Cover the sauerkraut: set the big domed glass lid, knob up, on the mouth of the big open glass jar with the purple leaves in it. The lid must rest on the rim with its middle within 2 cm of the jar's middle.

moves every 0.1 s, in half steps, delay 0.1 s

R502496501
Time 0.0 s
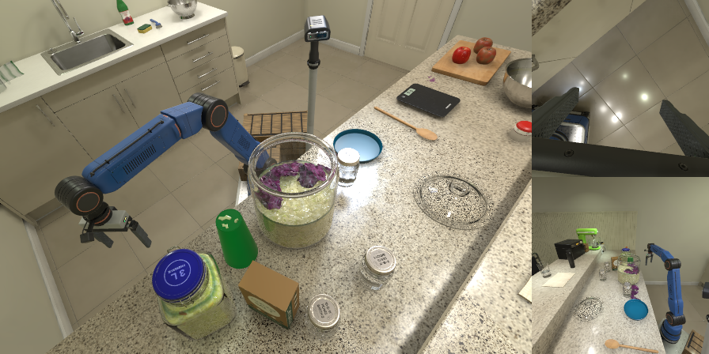C550 R362708354500600500400500505128

R512492507
R530486517
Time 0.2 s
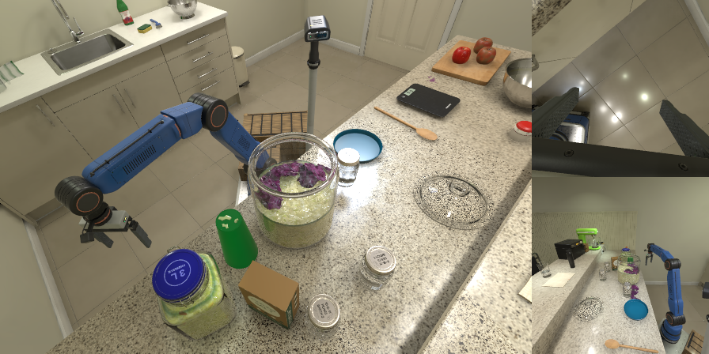C550 R362708354500600501400500505128

R556476530
R576472539497498500500
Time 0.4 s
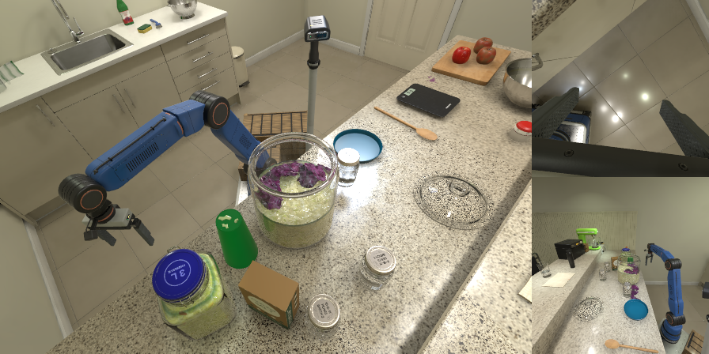C550 R366707356500600501400500505128

R591466546497494500500
R596464550497492497500
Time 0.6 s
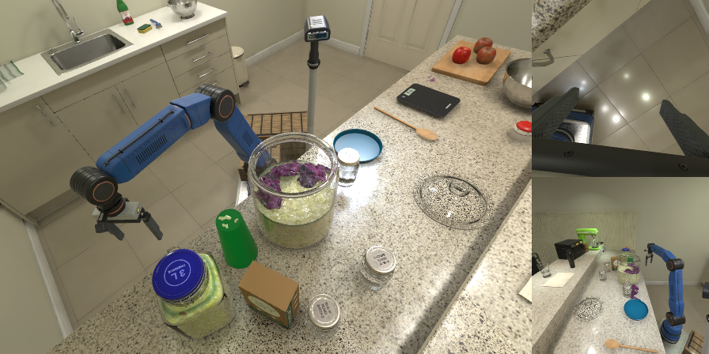C550 R374704361500600499400500504128

R600466551497492497500
R601466554495492496500
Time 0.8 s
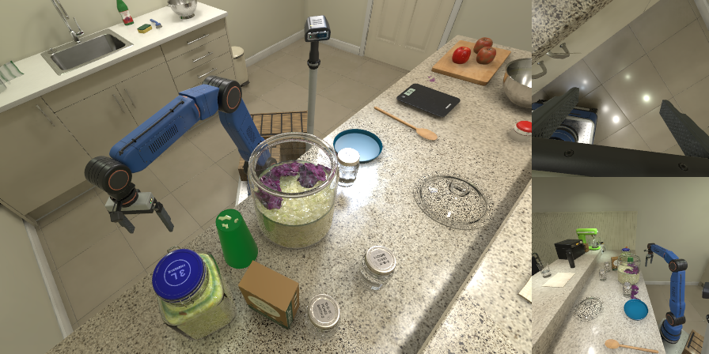C550 R384701366501600498400501501128

R602464552495490496500
R600464551495490496500
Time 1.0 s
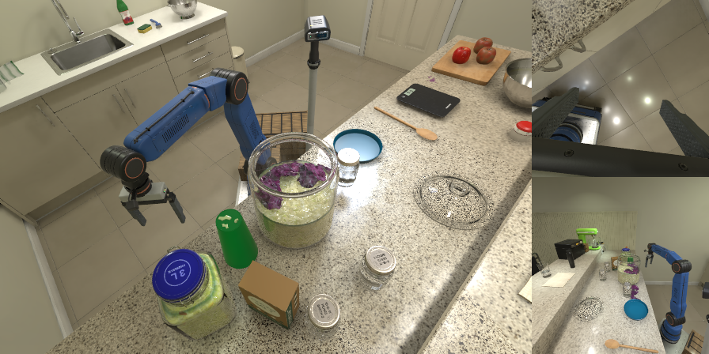C550 R397697372502600496400502497128

R602466552495490496500
R601466554495488496500
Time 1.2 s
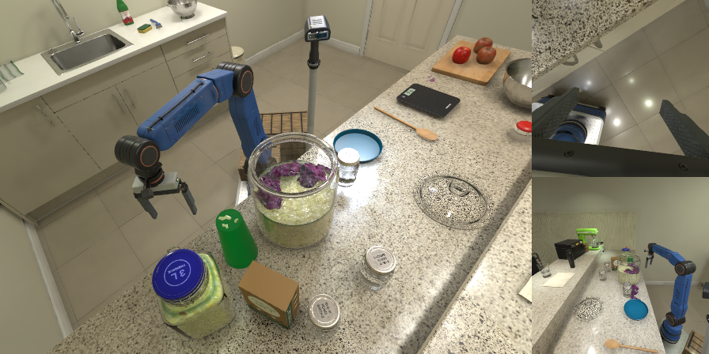C550 R405695376503600495400502494128

R602466552494488495500
R602466552494488495500
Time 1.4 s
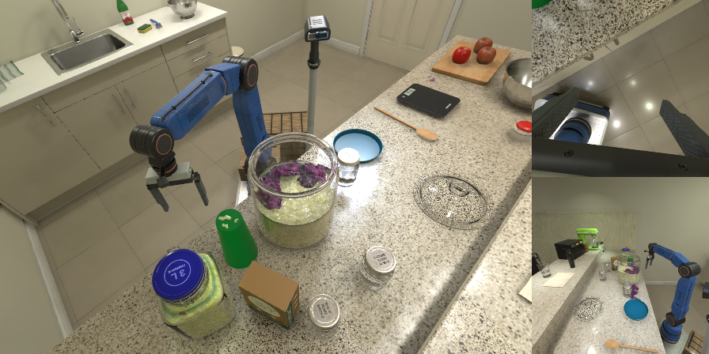C550 R417691383504600493401503489128

R602466552493488496500
R602466552493486496500
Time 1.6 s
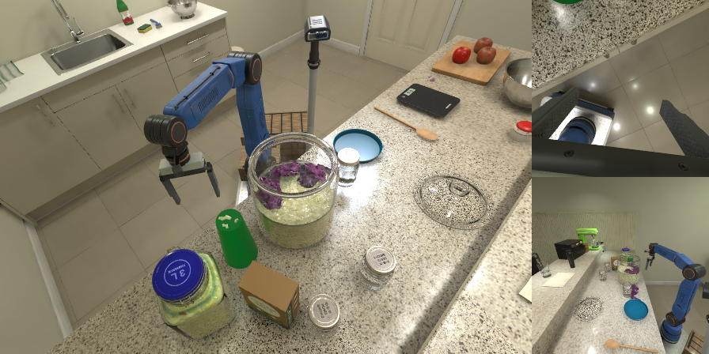C550 R425689387505599491401504486128

R602466552494486495500
R602468552494486495500
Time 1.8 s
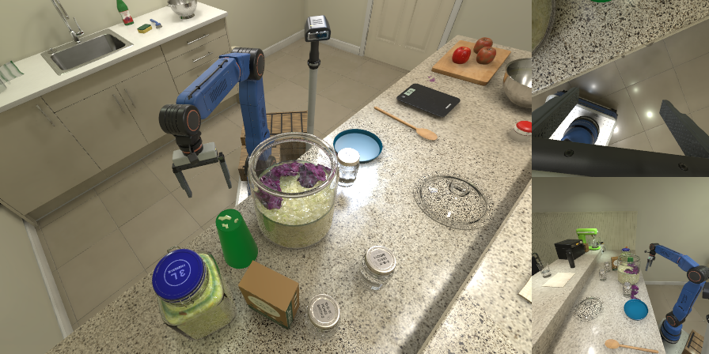C550 R438685394507599488402505479128

R603468551494486495500
R603466551492484494500
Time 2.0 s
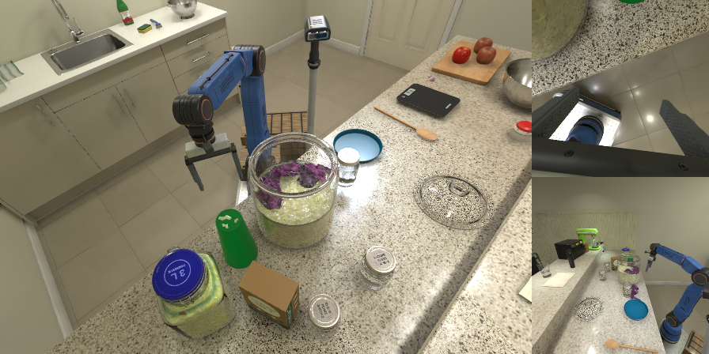C550 R446683398508599487403505476128

R602468550492484494500
R603468551492484494500
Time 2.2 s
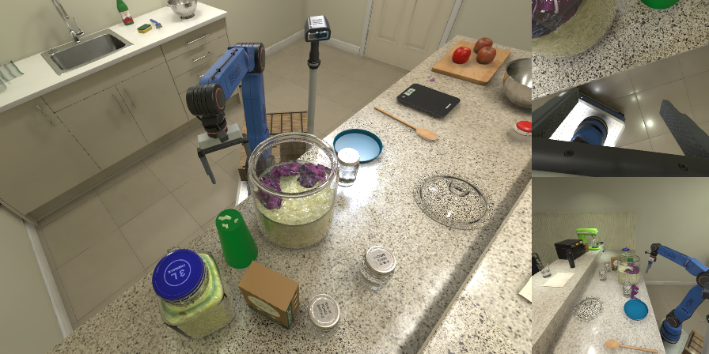C550 R456680403511598485405506470128

R603468551491484495500
R604468549491484495500
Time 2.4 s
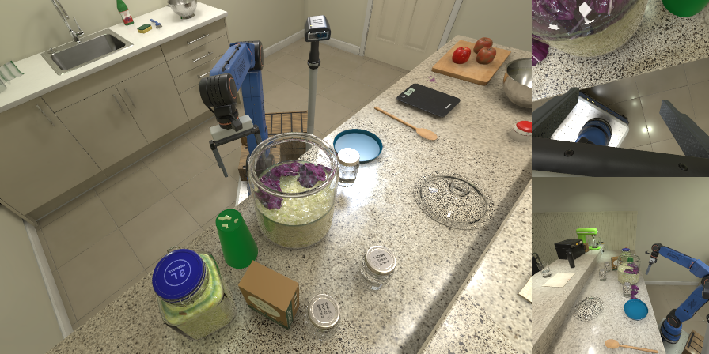C550 R467677408513598482407506465128

R606468548492484494500
R605468545494484495500
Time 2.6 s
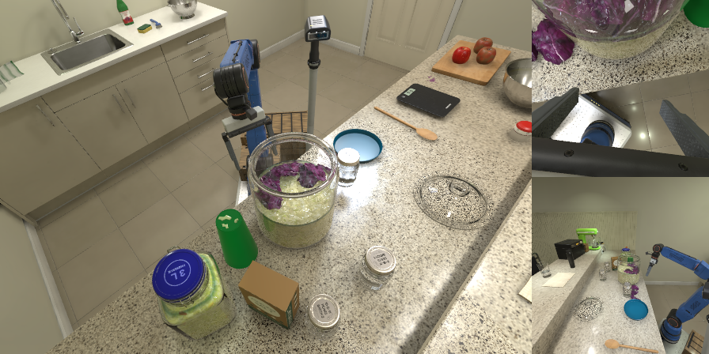C550 R477674413515597480409506460128

R607468543492484494500
R609468540492484494500
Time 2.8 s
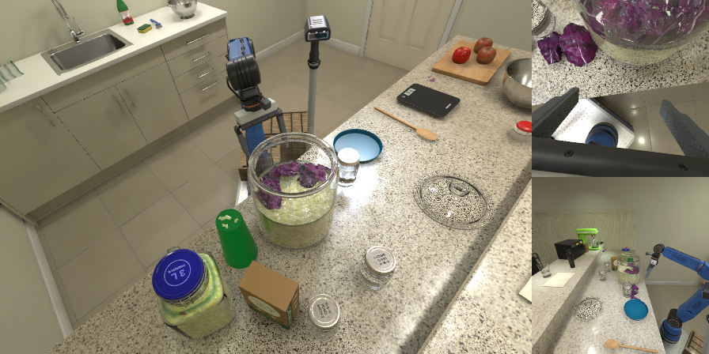C550 R488671418517596479411505454128

R611466534492484494500
R614464528492484494500
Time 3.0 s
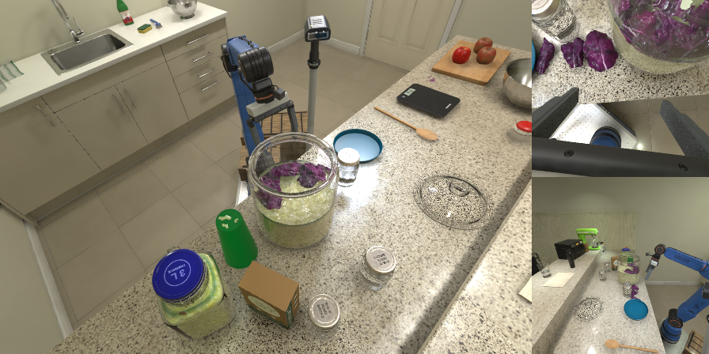C550 R498668422519595477414505450128

R614462521492484494500
R615464514494484492500
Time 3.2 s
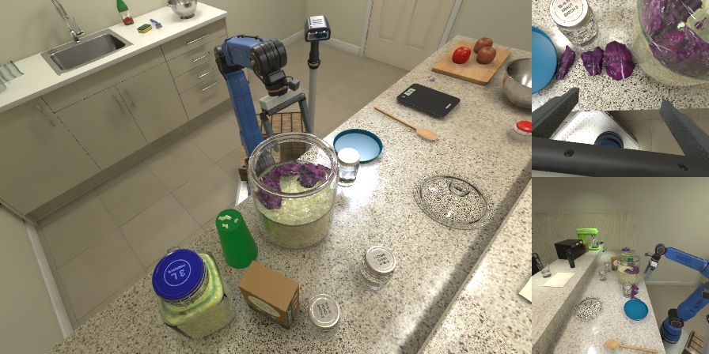C550 R510664425522594475417505445128

R617466503495484493500
R618466495494486495500
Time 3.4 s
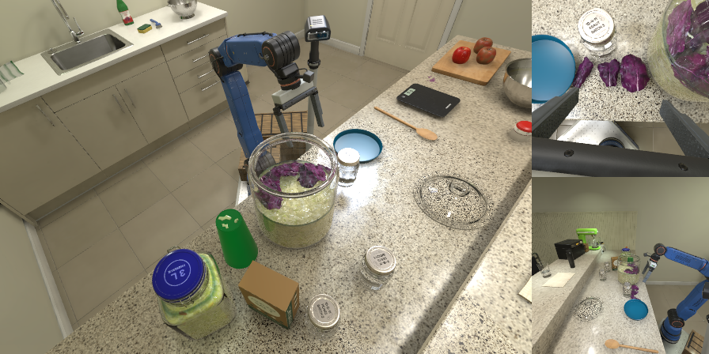C550 R521661426525593474420505440128

R619470487494486495500
R619472478492486494500
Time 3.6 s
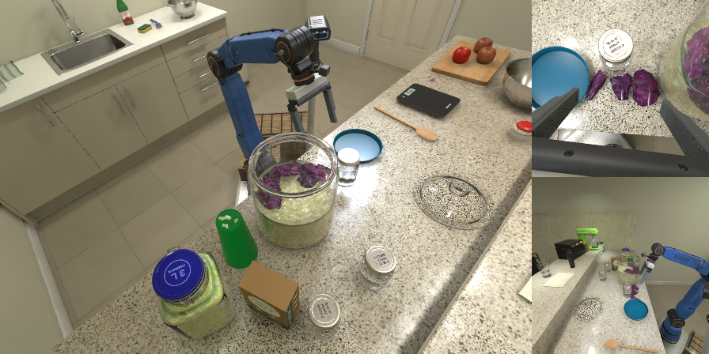C550 R533658425527593473423504437128

R618478470492486494500
R617484464494486495500
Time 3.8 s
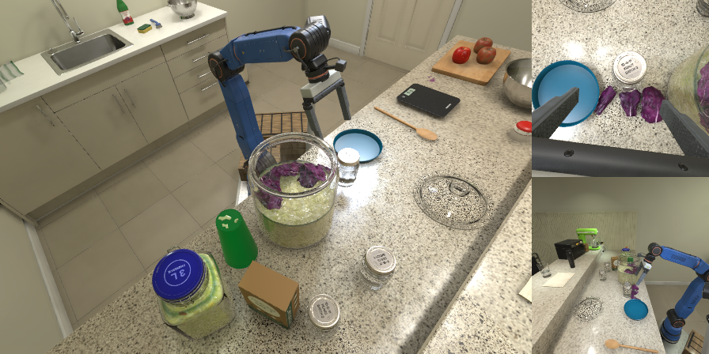C550 R545656423530591472426504433128

R614490459494486495500
R612496455494488495500
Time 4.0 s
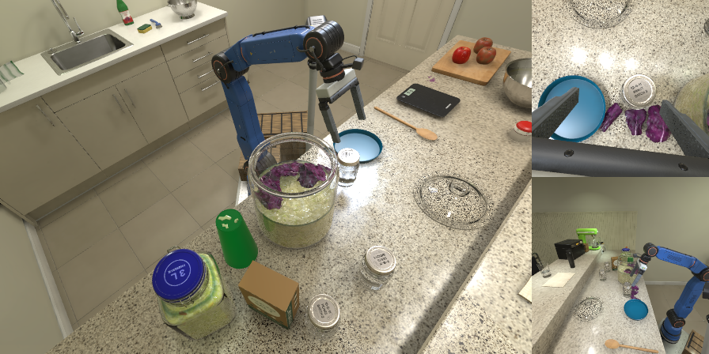C550 R556655419532591472430503429128

R609500455493488496500
R608506454493490496500
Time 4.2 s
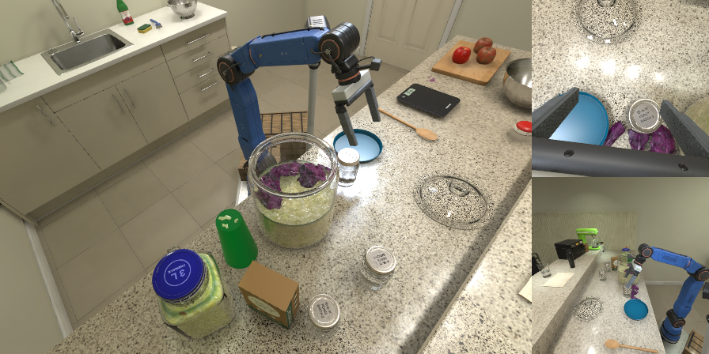C550 R568655414534590472433503426128

R606508453494490495500
R605512451494490495500
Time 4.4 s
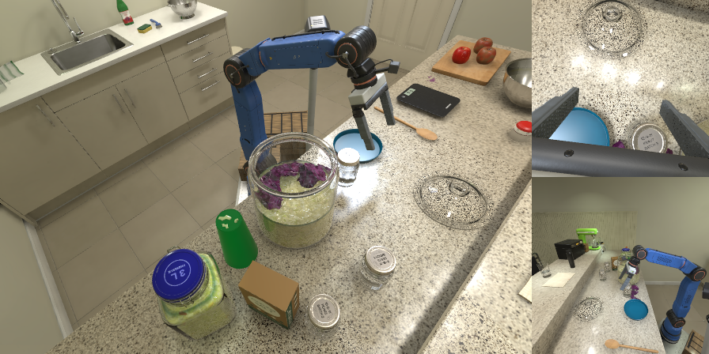C550 R579656409536589471435501424128

R605516451495490496500
R602520452495492496500
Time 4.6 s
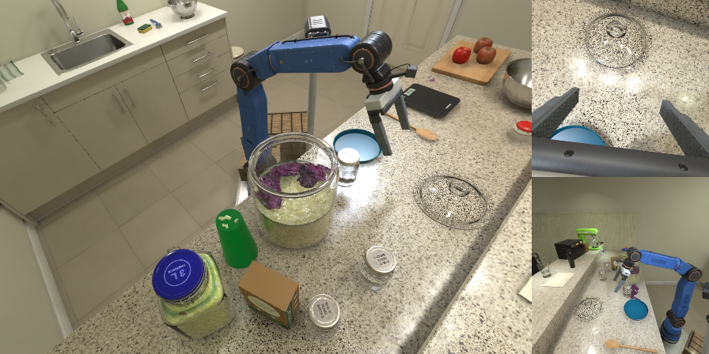C550 R589657404538588471438501421128

R602522452
R599526452497496497500
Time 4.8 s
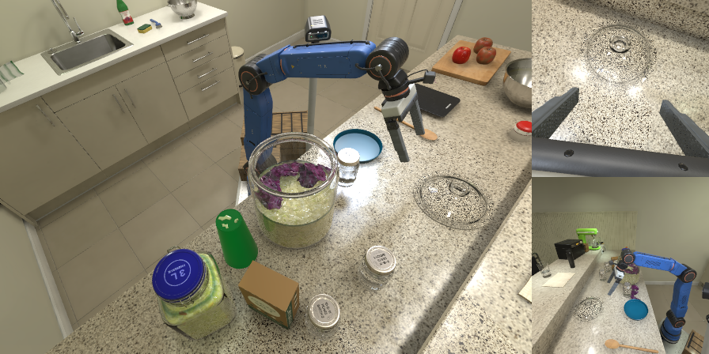C550 R600660399539587471440500420128

R597530451
R595534451
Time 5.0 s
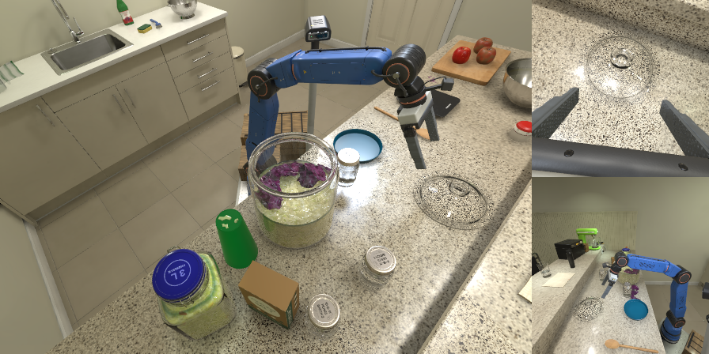C550 R610663394540587471441500419128

R588540453
R580544457
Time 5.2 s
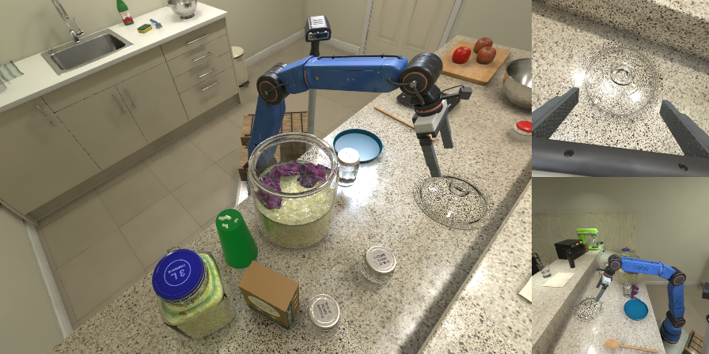C550 R620667389540587471441500419128

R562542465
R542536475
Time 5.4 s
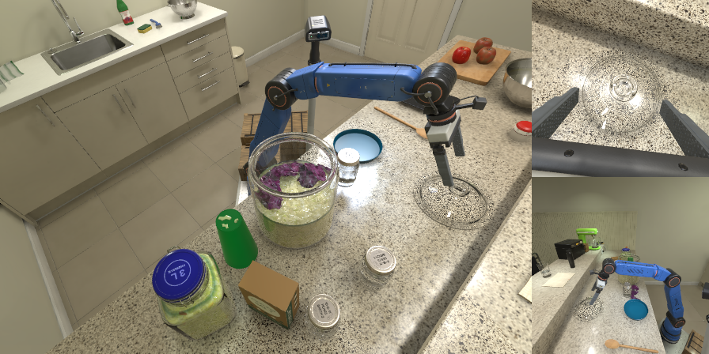C550 R628672384540587471441500419128

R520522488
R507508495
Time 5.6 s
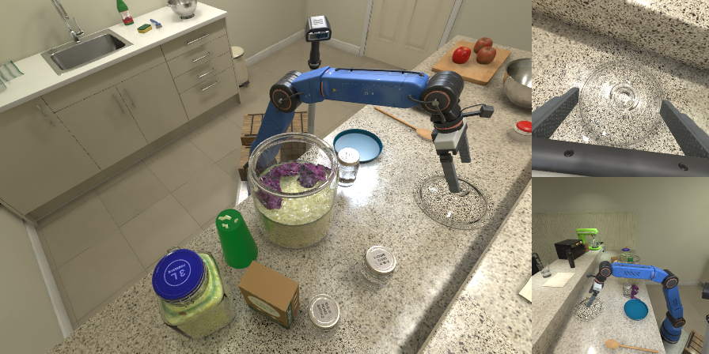C550 R632676382540587471441500419128

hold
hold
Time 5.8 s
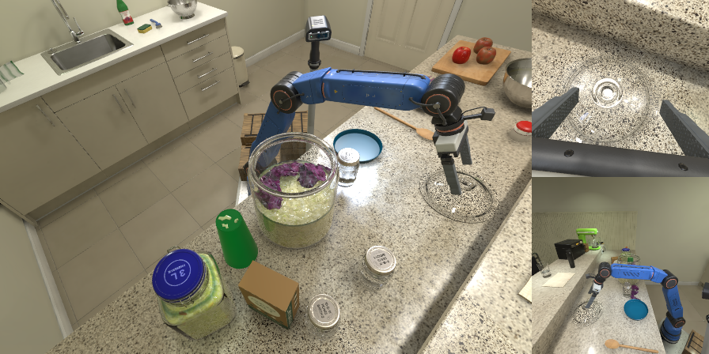C550 R633677381540587471441500419128

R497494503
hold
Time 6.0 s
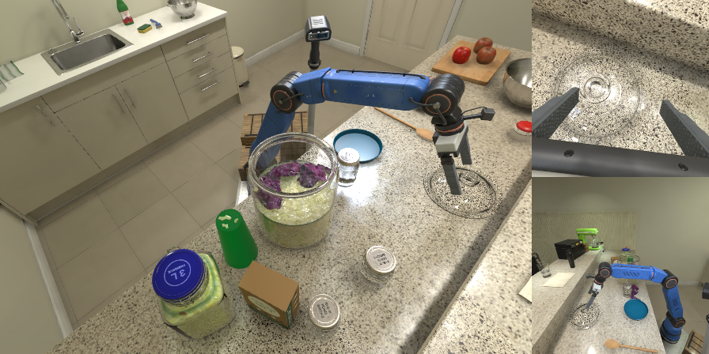C550 R633677381541587471441500419128

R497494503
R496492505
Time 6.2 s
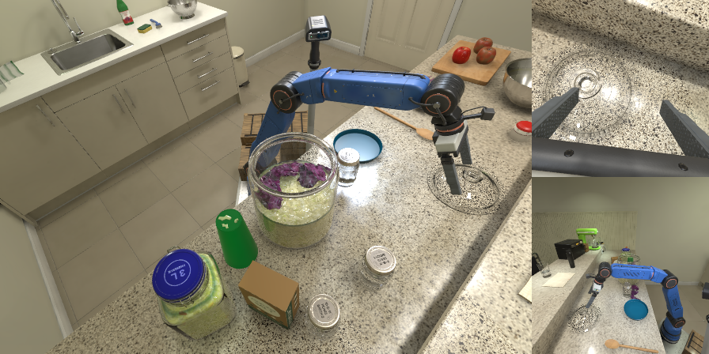C550 R633677382541587471441500419128

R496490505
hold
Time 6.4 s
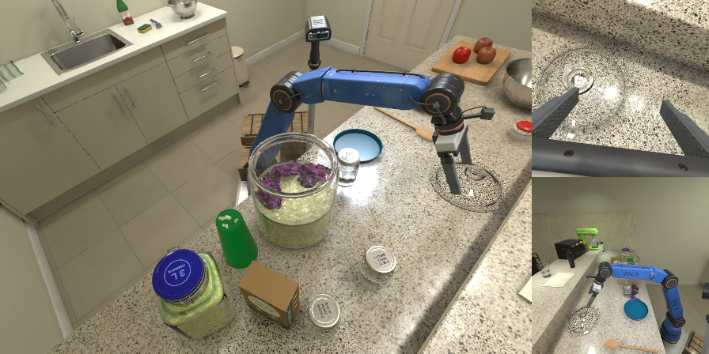C550 R632677382541587471441500419128

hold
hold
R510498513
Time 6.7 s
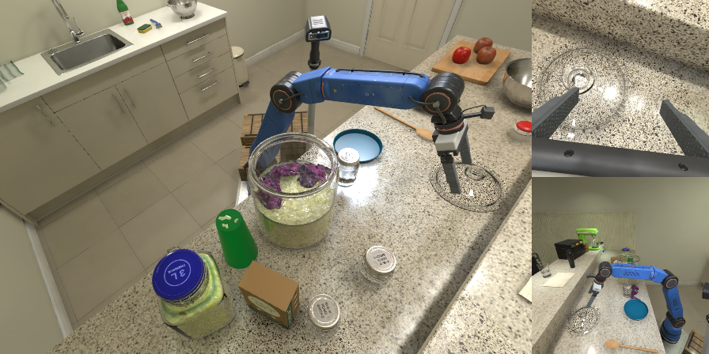C550 R632676382541587471441500419128

R524502525
R541506539
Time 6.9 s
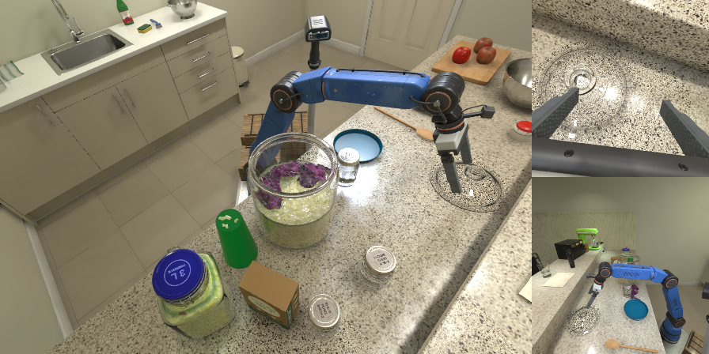C550 R634677383541587471441500419128

R553508546500500500488
R562516548
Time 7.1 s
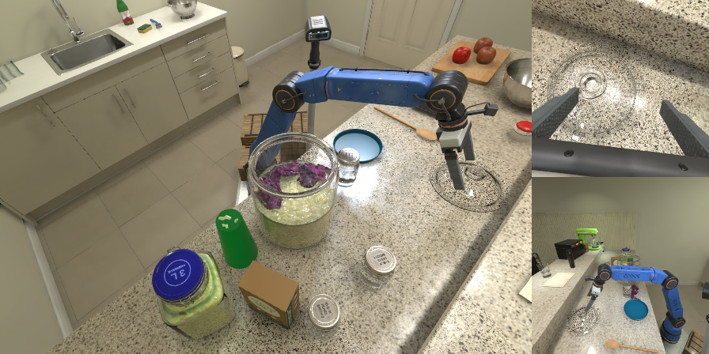C550 R638678387540587471441500419128

R564526542500500500460
R551536523500500500460
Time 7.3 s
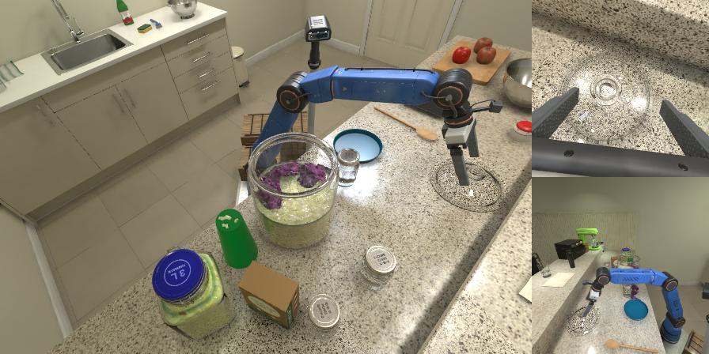C550 R647681393540587470441500419105

R533538504500500500468
R521534494
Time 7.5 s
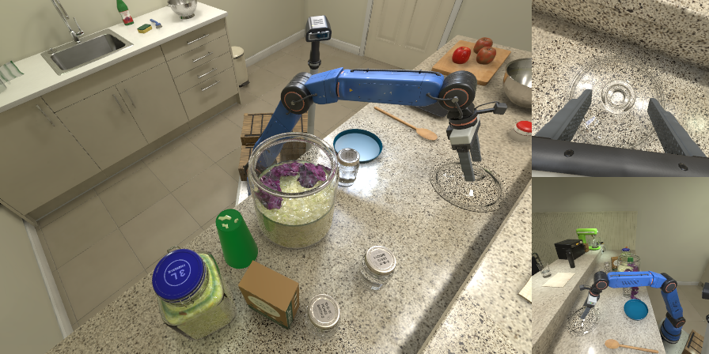C550 R650685393540587470441500419075

R512522495
R504508498
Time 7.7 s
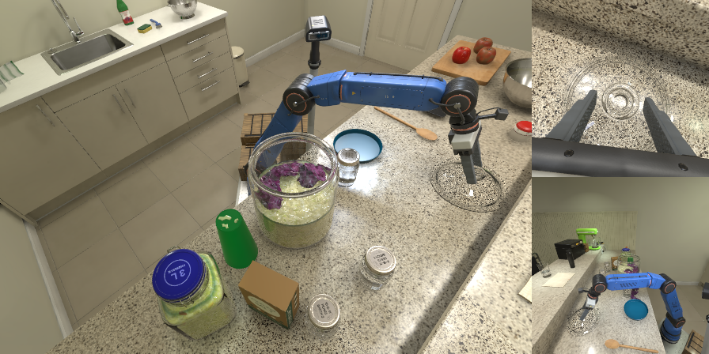C550 R652688393540587471441500419073

hold
hold
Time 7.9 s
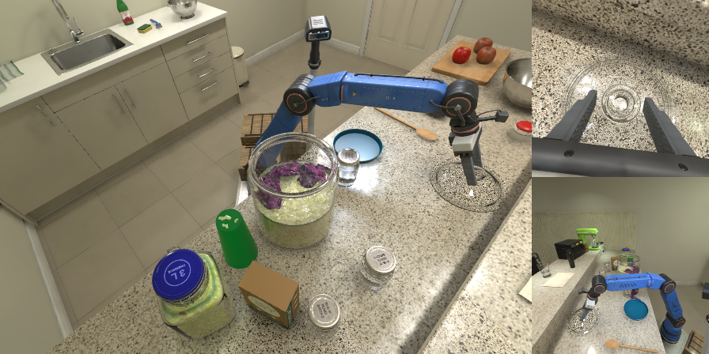C550 R653689392540587471441500419073

R499496502498500499472
hold
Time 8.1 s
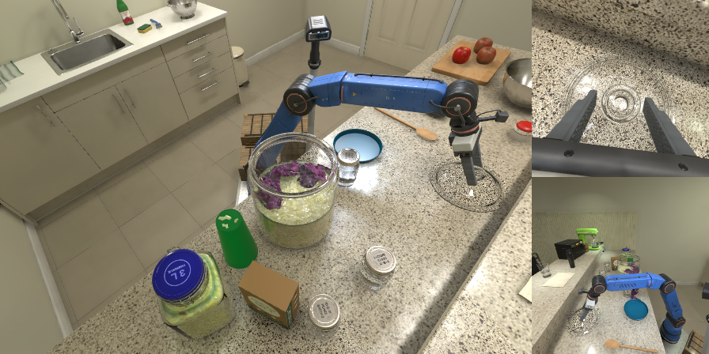C550 R653689392540587471441500419073

hold
hold
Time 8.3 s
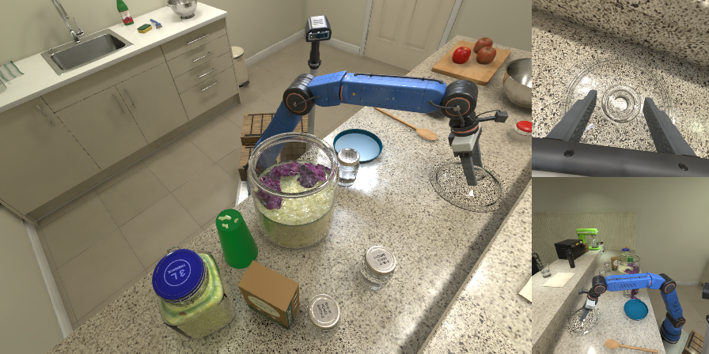C550 R653689392540586470441500419065

hold
R497494503
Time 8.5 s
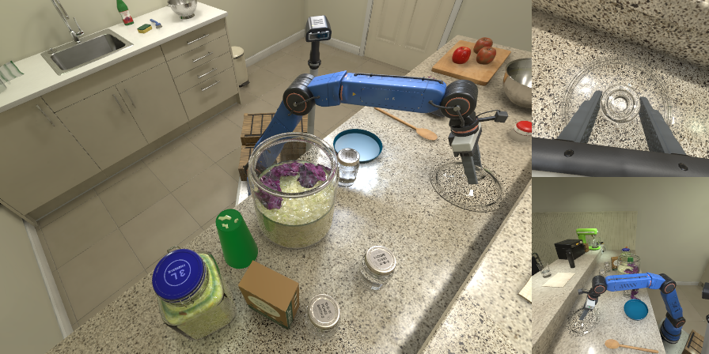C550 R653689392540586470441500419058

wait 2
R492476506
R487454513
R480422518
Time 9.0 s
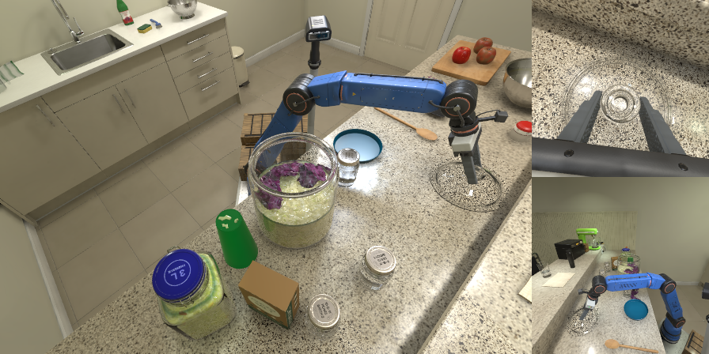C550 R652689392540587470441500419058

R475402521
R467390515501502498500
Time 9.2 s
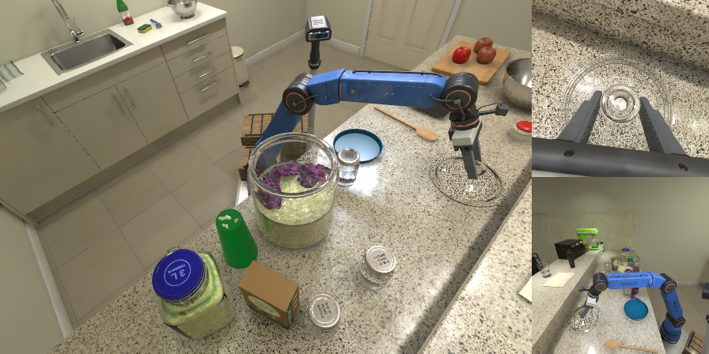C550 R651682394540587470441500419058

R461386504501504498500
R452390489498506499500
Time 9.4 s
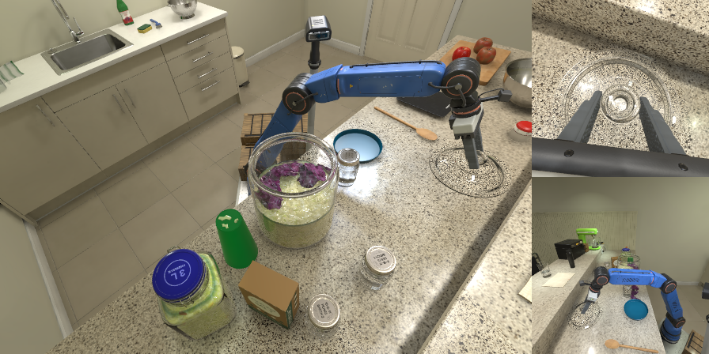C550 R647669396540587471440500420058

R446392481498510499500
R435400475498512499500
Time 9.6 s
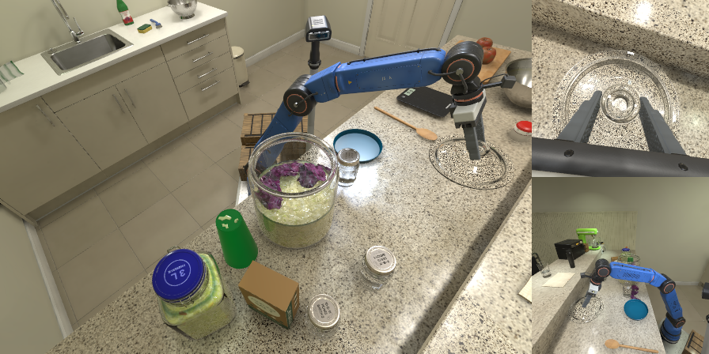C550 R643661395539587470439500421058

R426408473498514499500
R415414474498516499500
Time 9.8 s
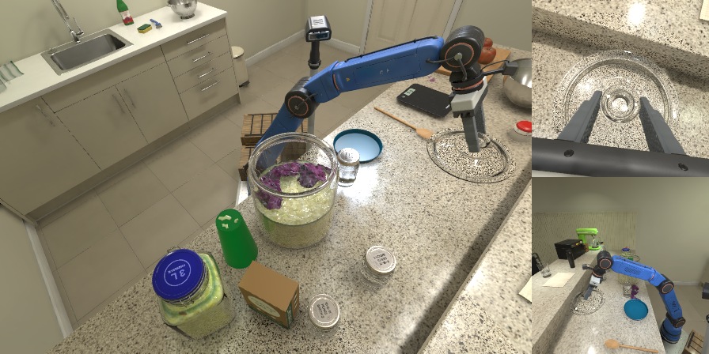C550 R637651392538587469436500423058

R408420476498516499500
R404428478498518499500
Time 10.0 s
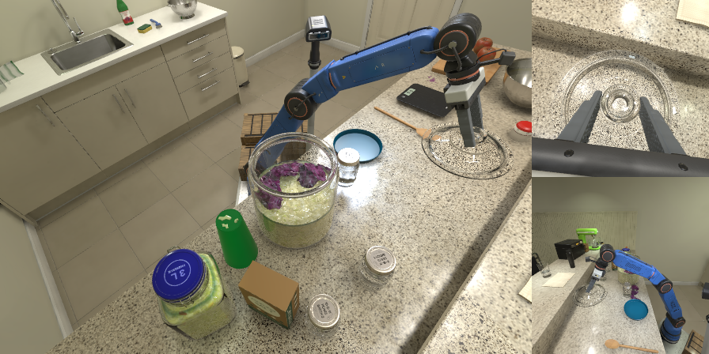C550 R629643389536587466432500427058

R400432483498518499500
R396436485500518500500
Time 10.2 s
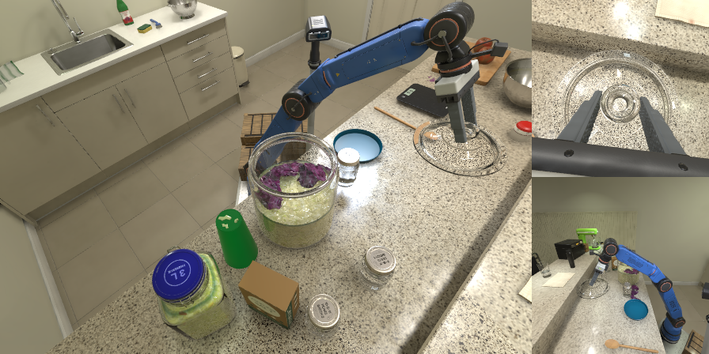C550 R619636387534587464428500431058

R393440485500520500500
R391442485498520499500
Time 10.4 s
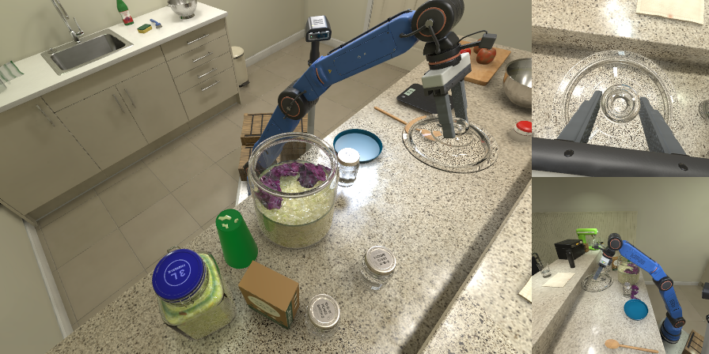C550 R609631385532587462424500436058

R389446487497520500500
R388450488499520502500
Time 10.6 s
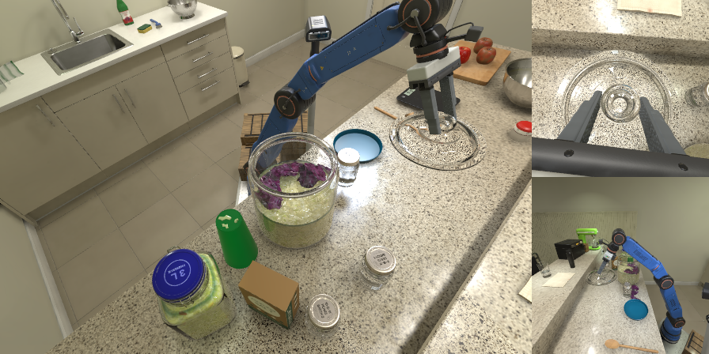C550 R596624383529587459418500442058

R389454487500522500500
R386456487498522499500
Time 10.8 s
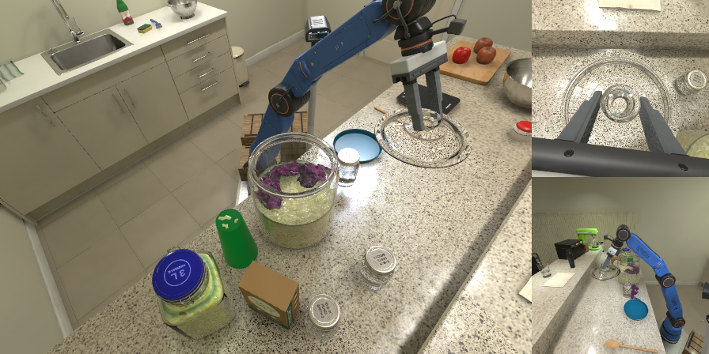C550 R587621382526587458415500447058

R384458490498520499500
R385466489500518500500
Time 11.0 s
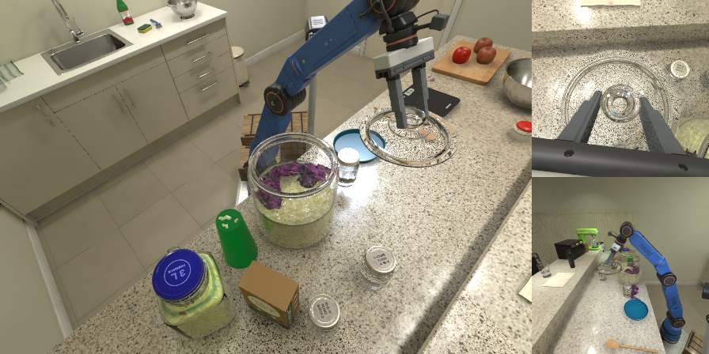C550 R576617380523587456411500454058

R385472486500518500500
R383478485499518502500
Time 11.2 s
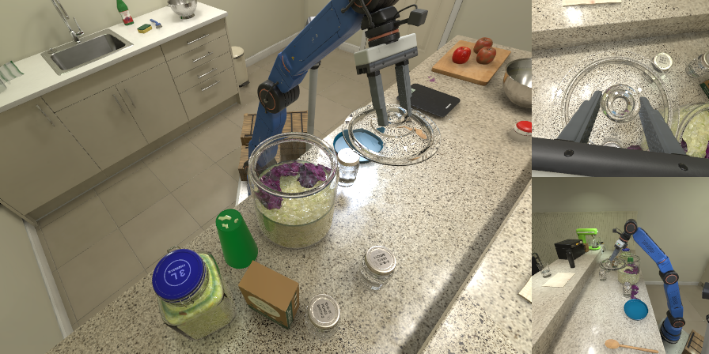C550 R564614379521587455409501459058

R382482486497518500500
R382490483499516502500
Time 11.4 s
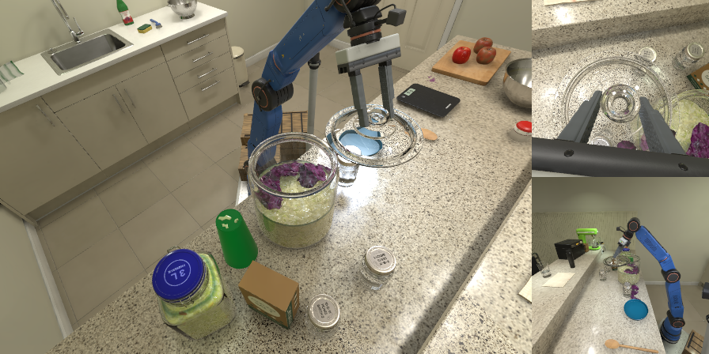C550 R552612377517587454406500465058

R382494483500516500500
R385498483500514500500
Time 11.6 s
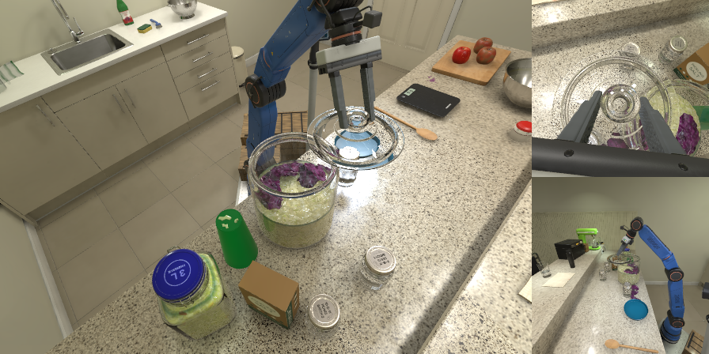C550 R540611375515587452404500471058

R385500486499512502500
R391500485499510502500
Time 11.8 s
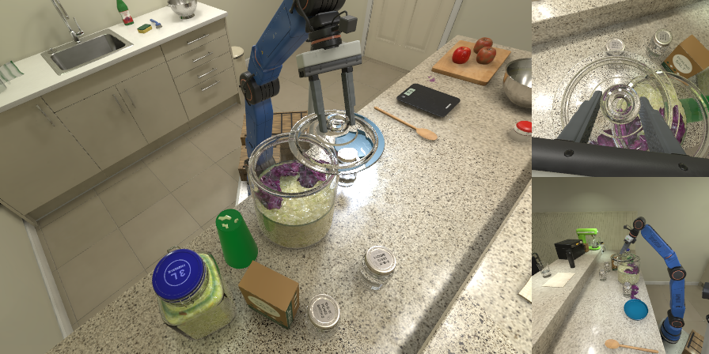C550 R528612373513587452403501475058

R401500486
R421500489
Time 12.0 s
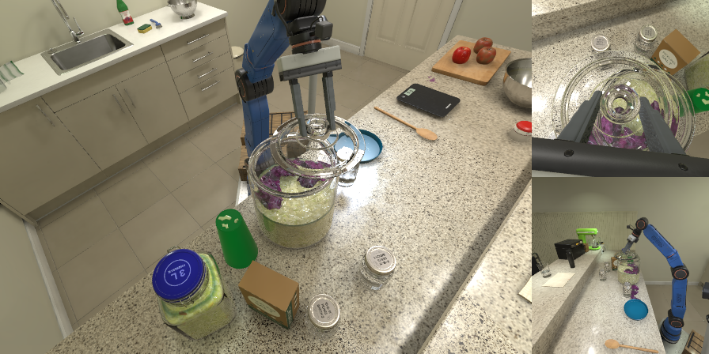C550 R514613370511587452402500479058

R445498494499502502500
R473496498
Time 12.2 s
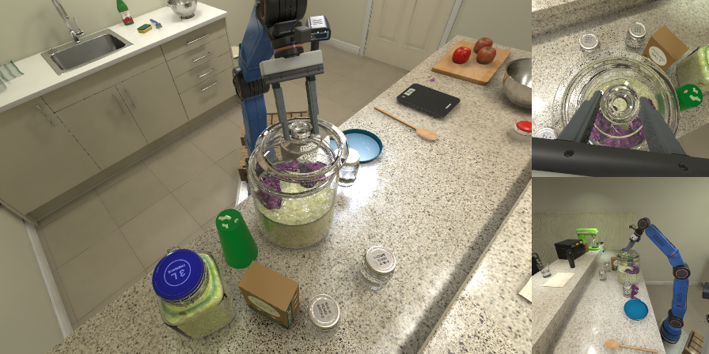C550 R508613369511587451402500479058

hold
R500494503
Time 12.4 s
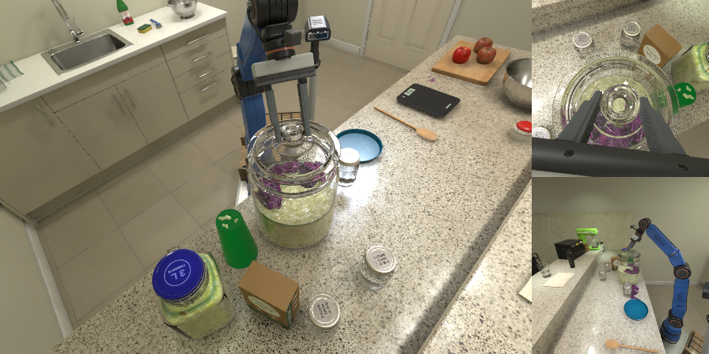C550 R504613369510587451402500480058

hold
R500492503498500499500
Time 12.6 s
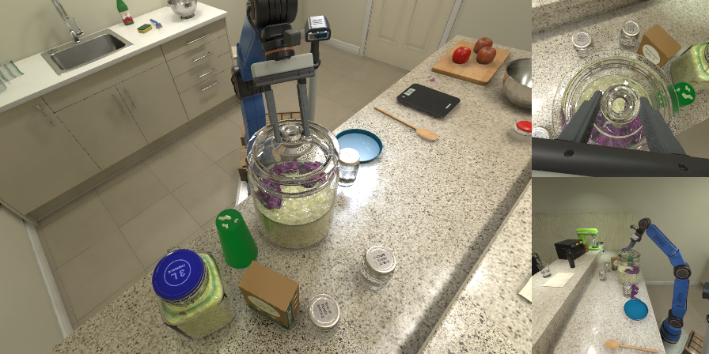C550 R504613369509587451402500480058

hold
R500502503
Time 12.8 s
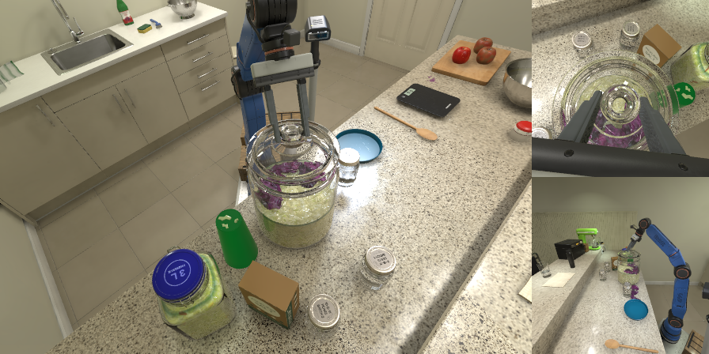C550 R504613369510587451402500480058

R500516503
R500526503
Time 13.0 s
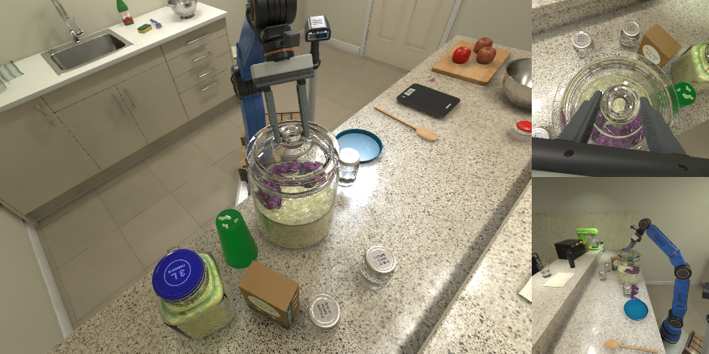C550 R504615368510586451402500480058

R500526503
R500520503
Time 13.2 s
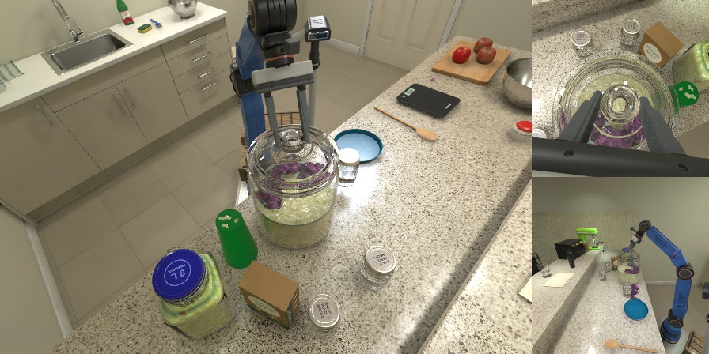C550 R504618368510586451402500480058

R500514503
R500512503
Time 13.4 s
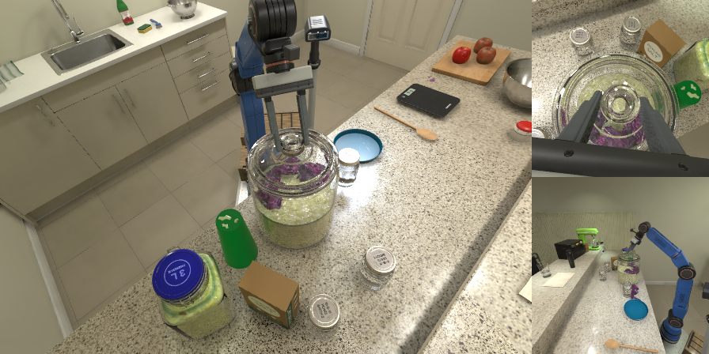C550 R504621368510587451402500480058

R500510503
R500508503
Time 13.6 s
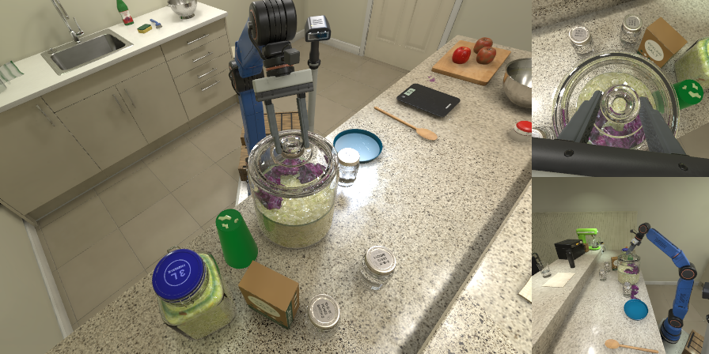C550 R504623368510586451402500480058

hold
hold
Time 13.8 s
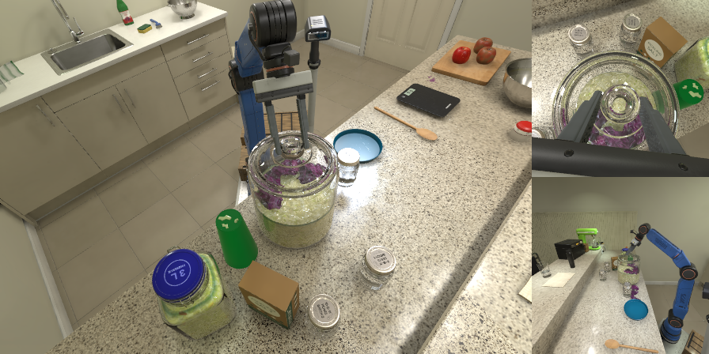C550 R504623368510586450402500480058

R502504501502500501519
hold
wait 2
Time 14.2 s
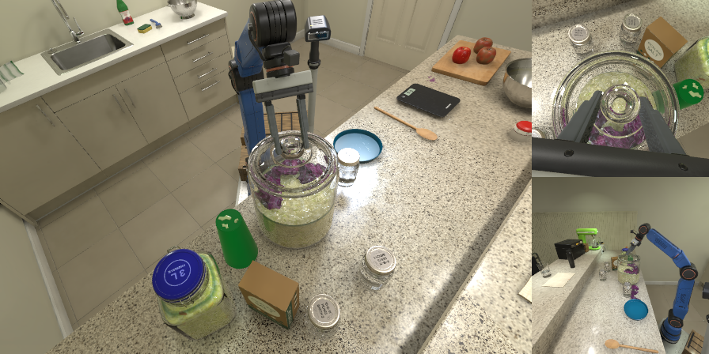C550 R504623368510586450402500480058

hold
R500498503500500500500
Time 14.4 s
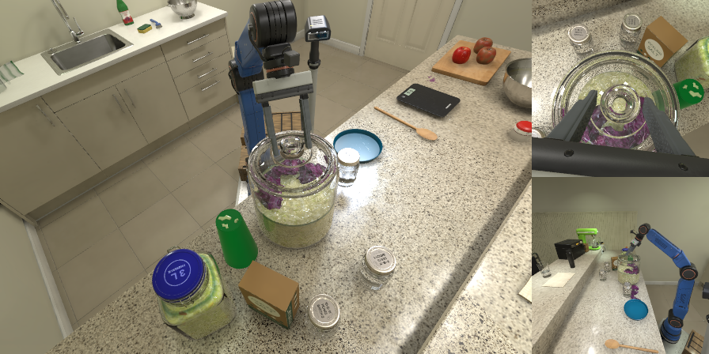C550 R504624368510586451402500480077

R502496504500500500540
R500488513500500500540
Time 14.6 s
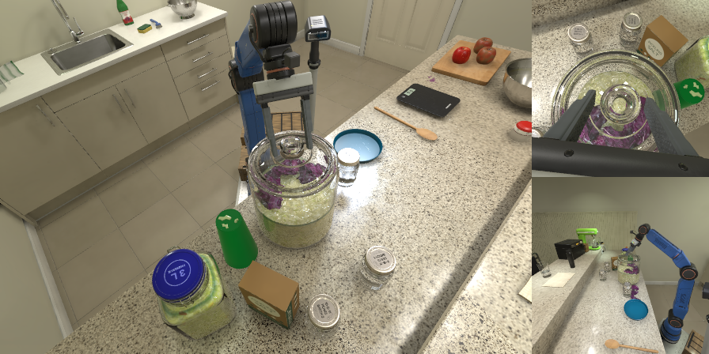C550 R504624368510587451402500480077

R498476524500500500522
R493460541
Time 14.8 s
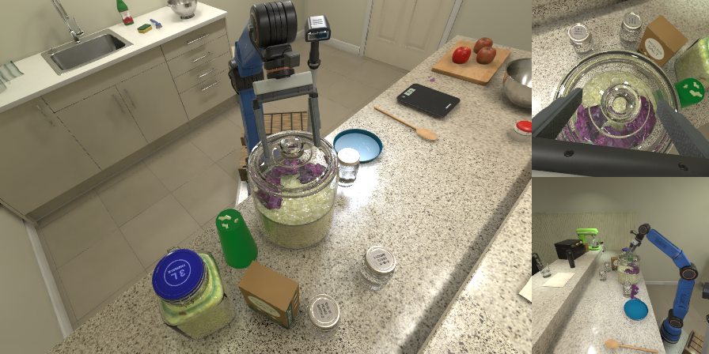C550 R504623369510587451402500480117

R490450554
R488440565
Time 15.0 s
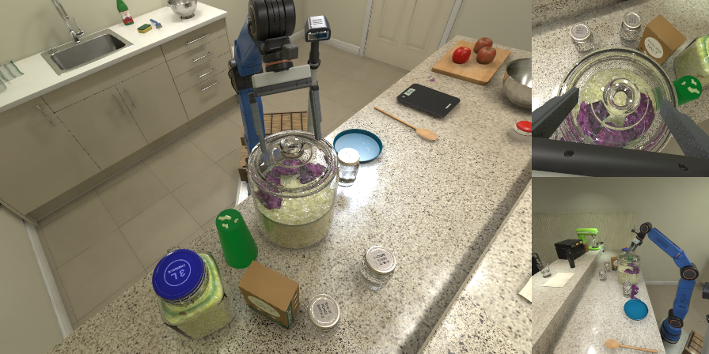C550 R503620372510587451402500480128

R489434571
R490438566
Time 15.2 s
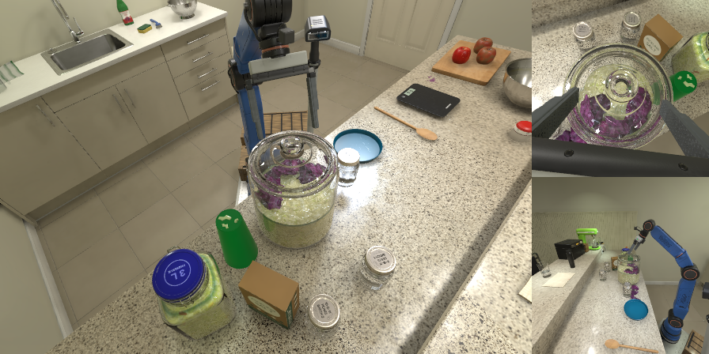C550 R502614379510586451402500480128

R490446559
R492458548
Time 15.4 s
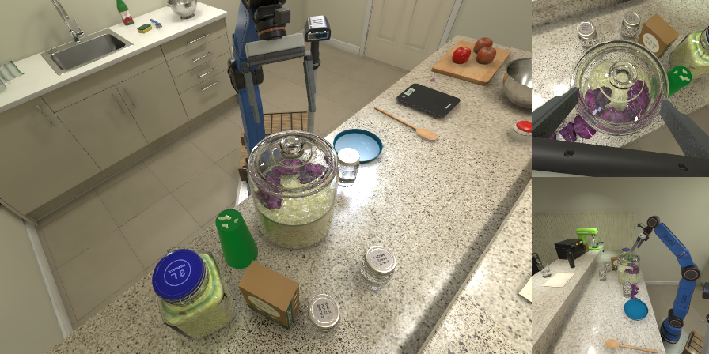C550 R501608386510586451402500480128

R495468535
R498480519
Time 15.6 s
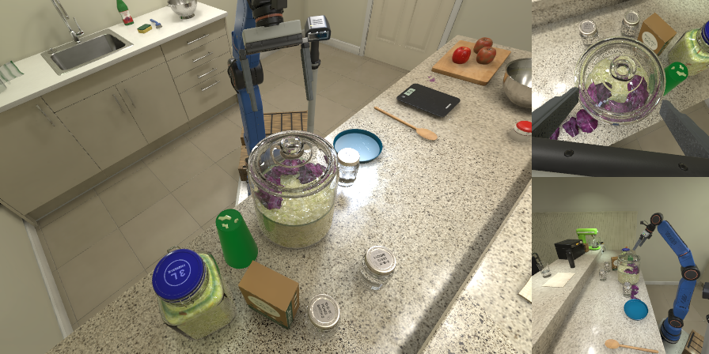C550 R500603391510586451402500480128

hold
hold
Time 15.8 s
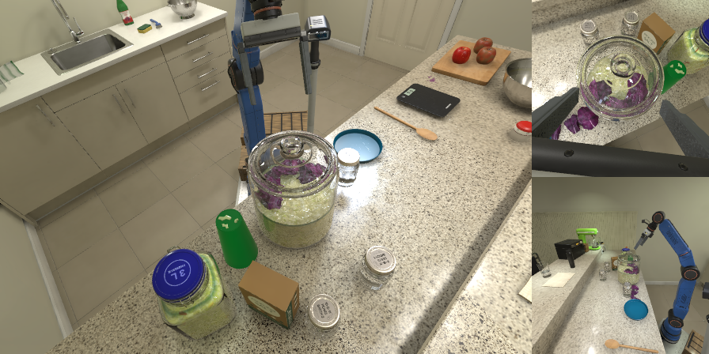C550 R499601393510586451402500480128

hold
hold
R502498504
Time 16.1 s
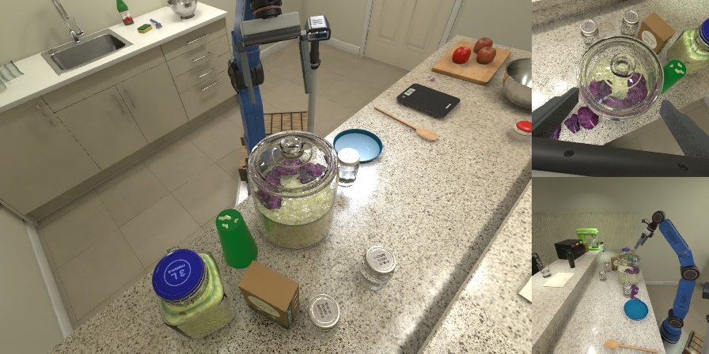C550 R499601393510587451402500480128

R505498504
R506498502
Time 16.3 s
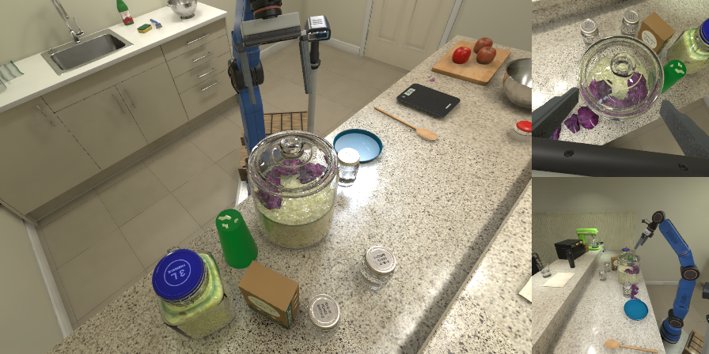C550 R499602393510587451402500480128

hold
hold
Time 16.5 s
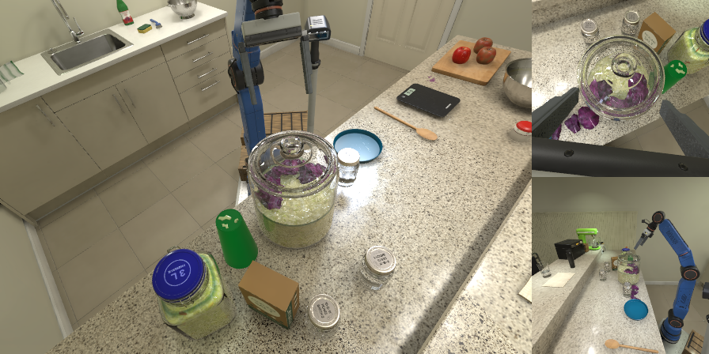C550 R500602393510587451402500480128

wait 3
R500498503
hold
hold
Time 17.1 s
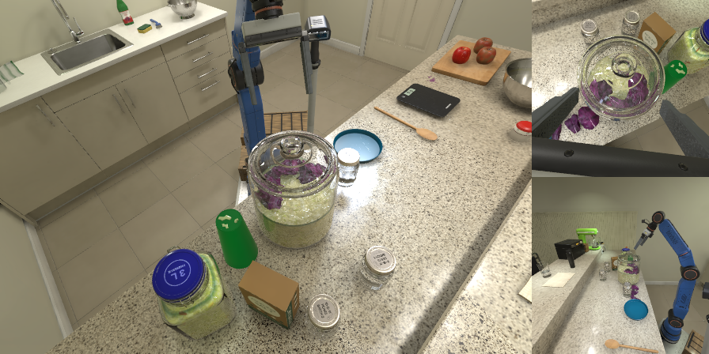C550 R500602393510587451402500480128

hold
hold
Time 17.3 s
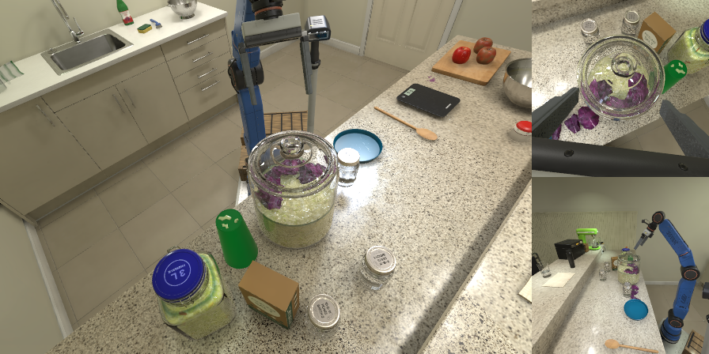C550 R500602393510587451402500480128

hold
hold
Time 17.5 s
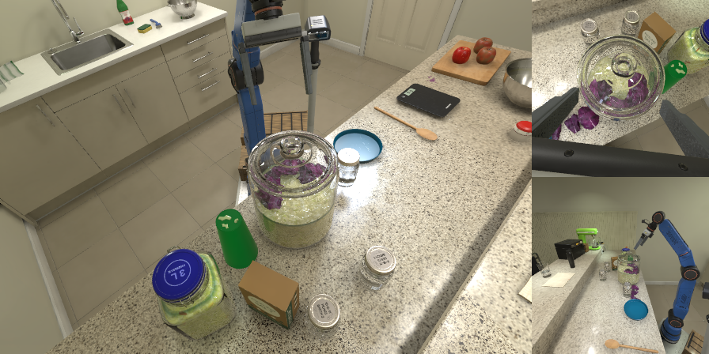C550 R500602393510587451402500480128

hold
hold
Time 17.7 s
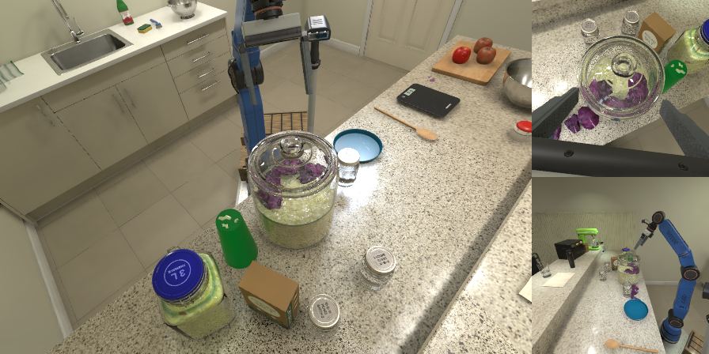C550 R500602393510587451402500480128

hold
hold
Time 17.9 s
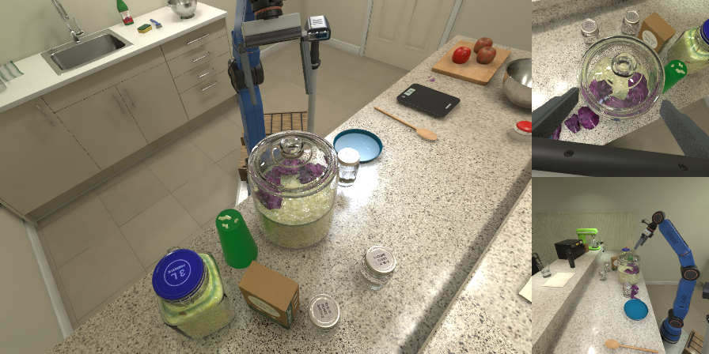C550 R500602393510587451402500480128

done
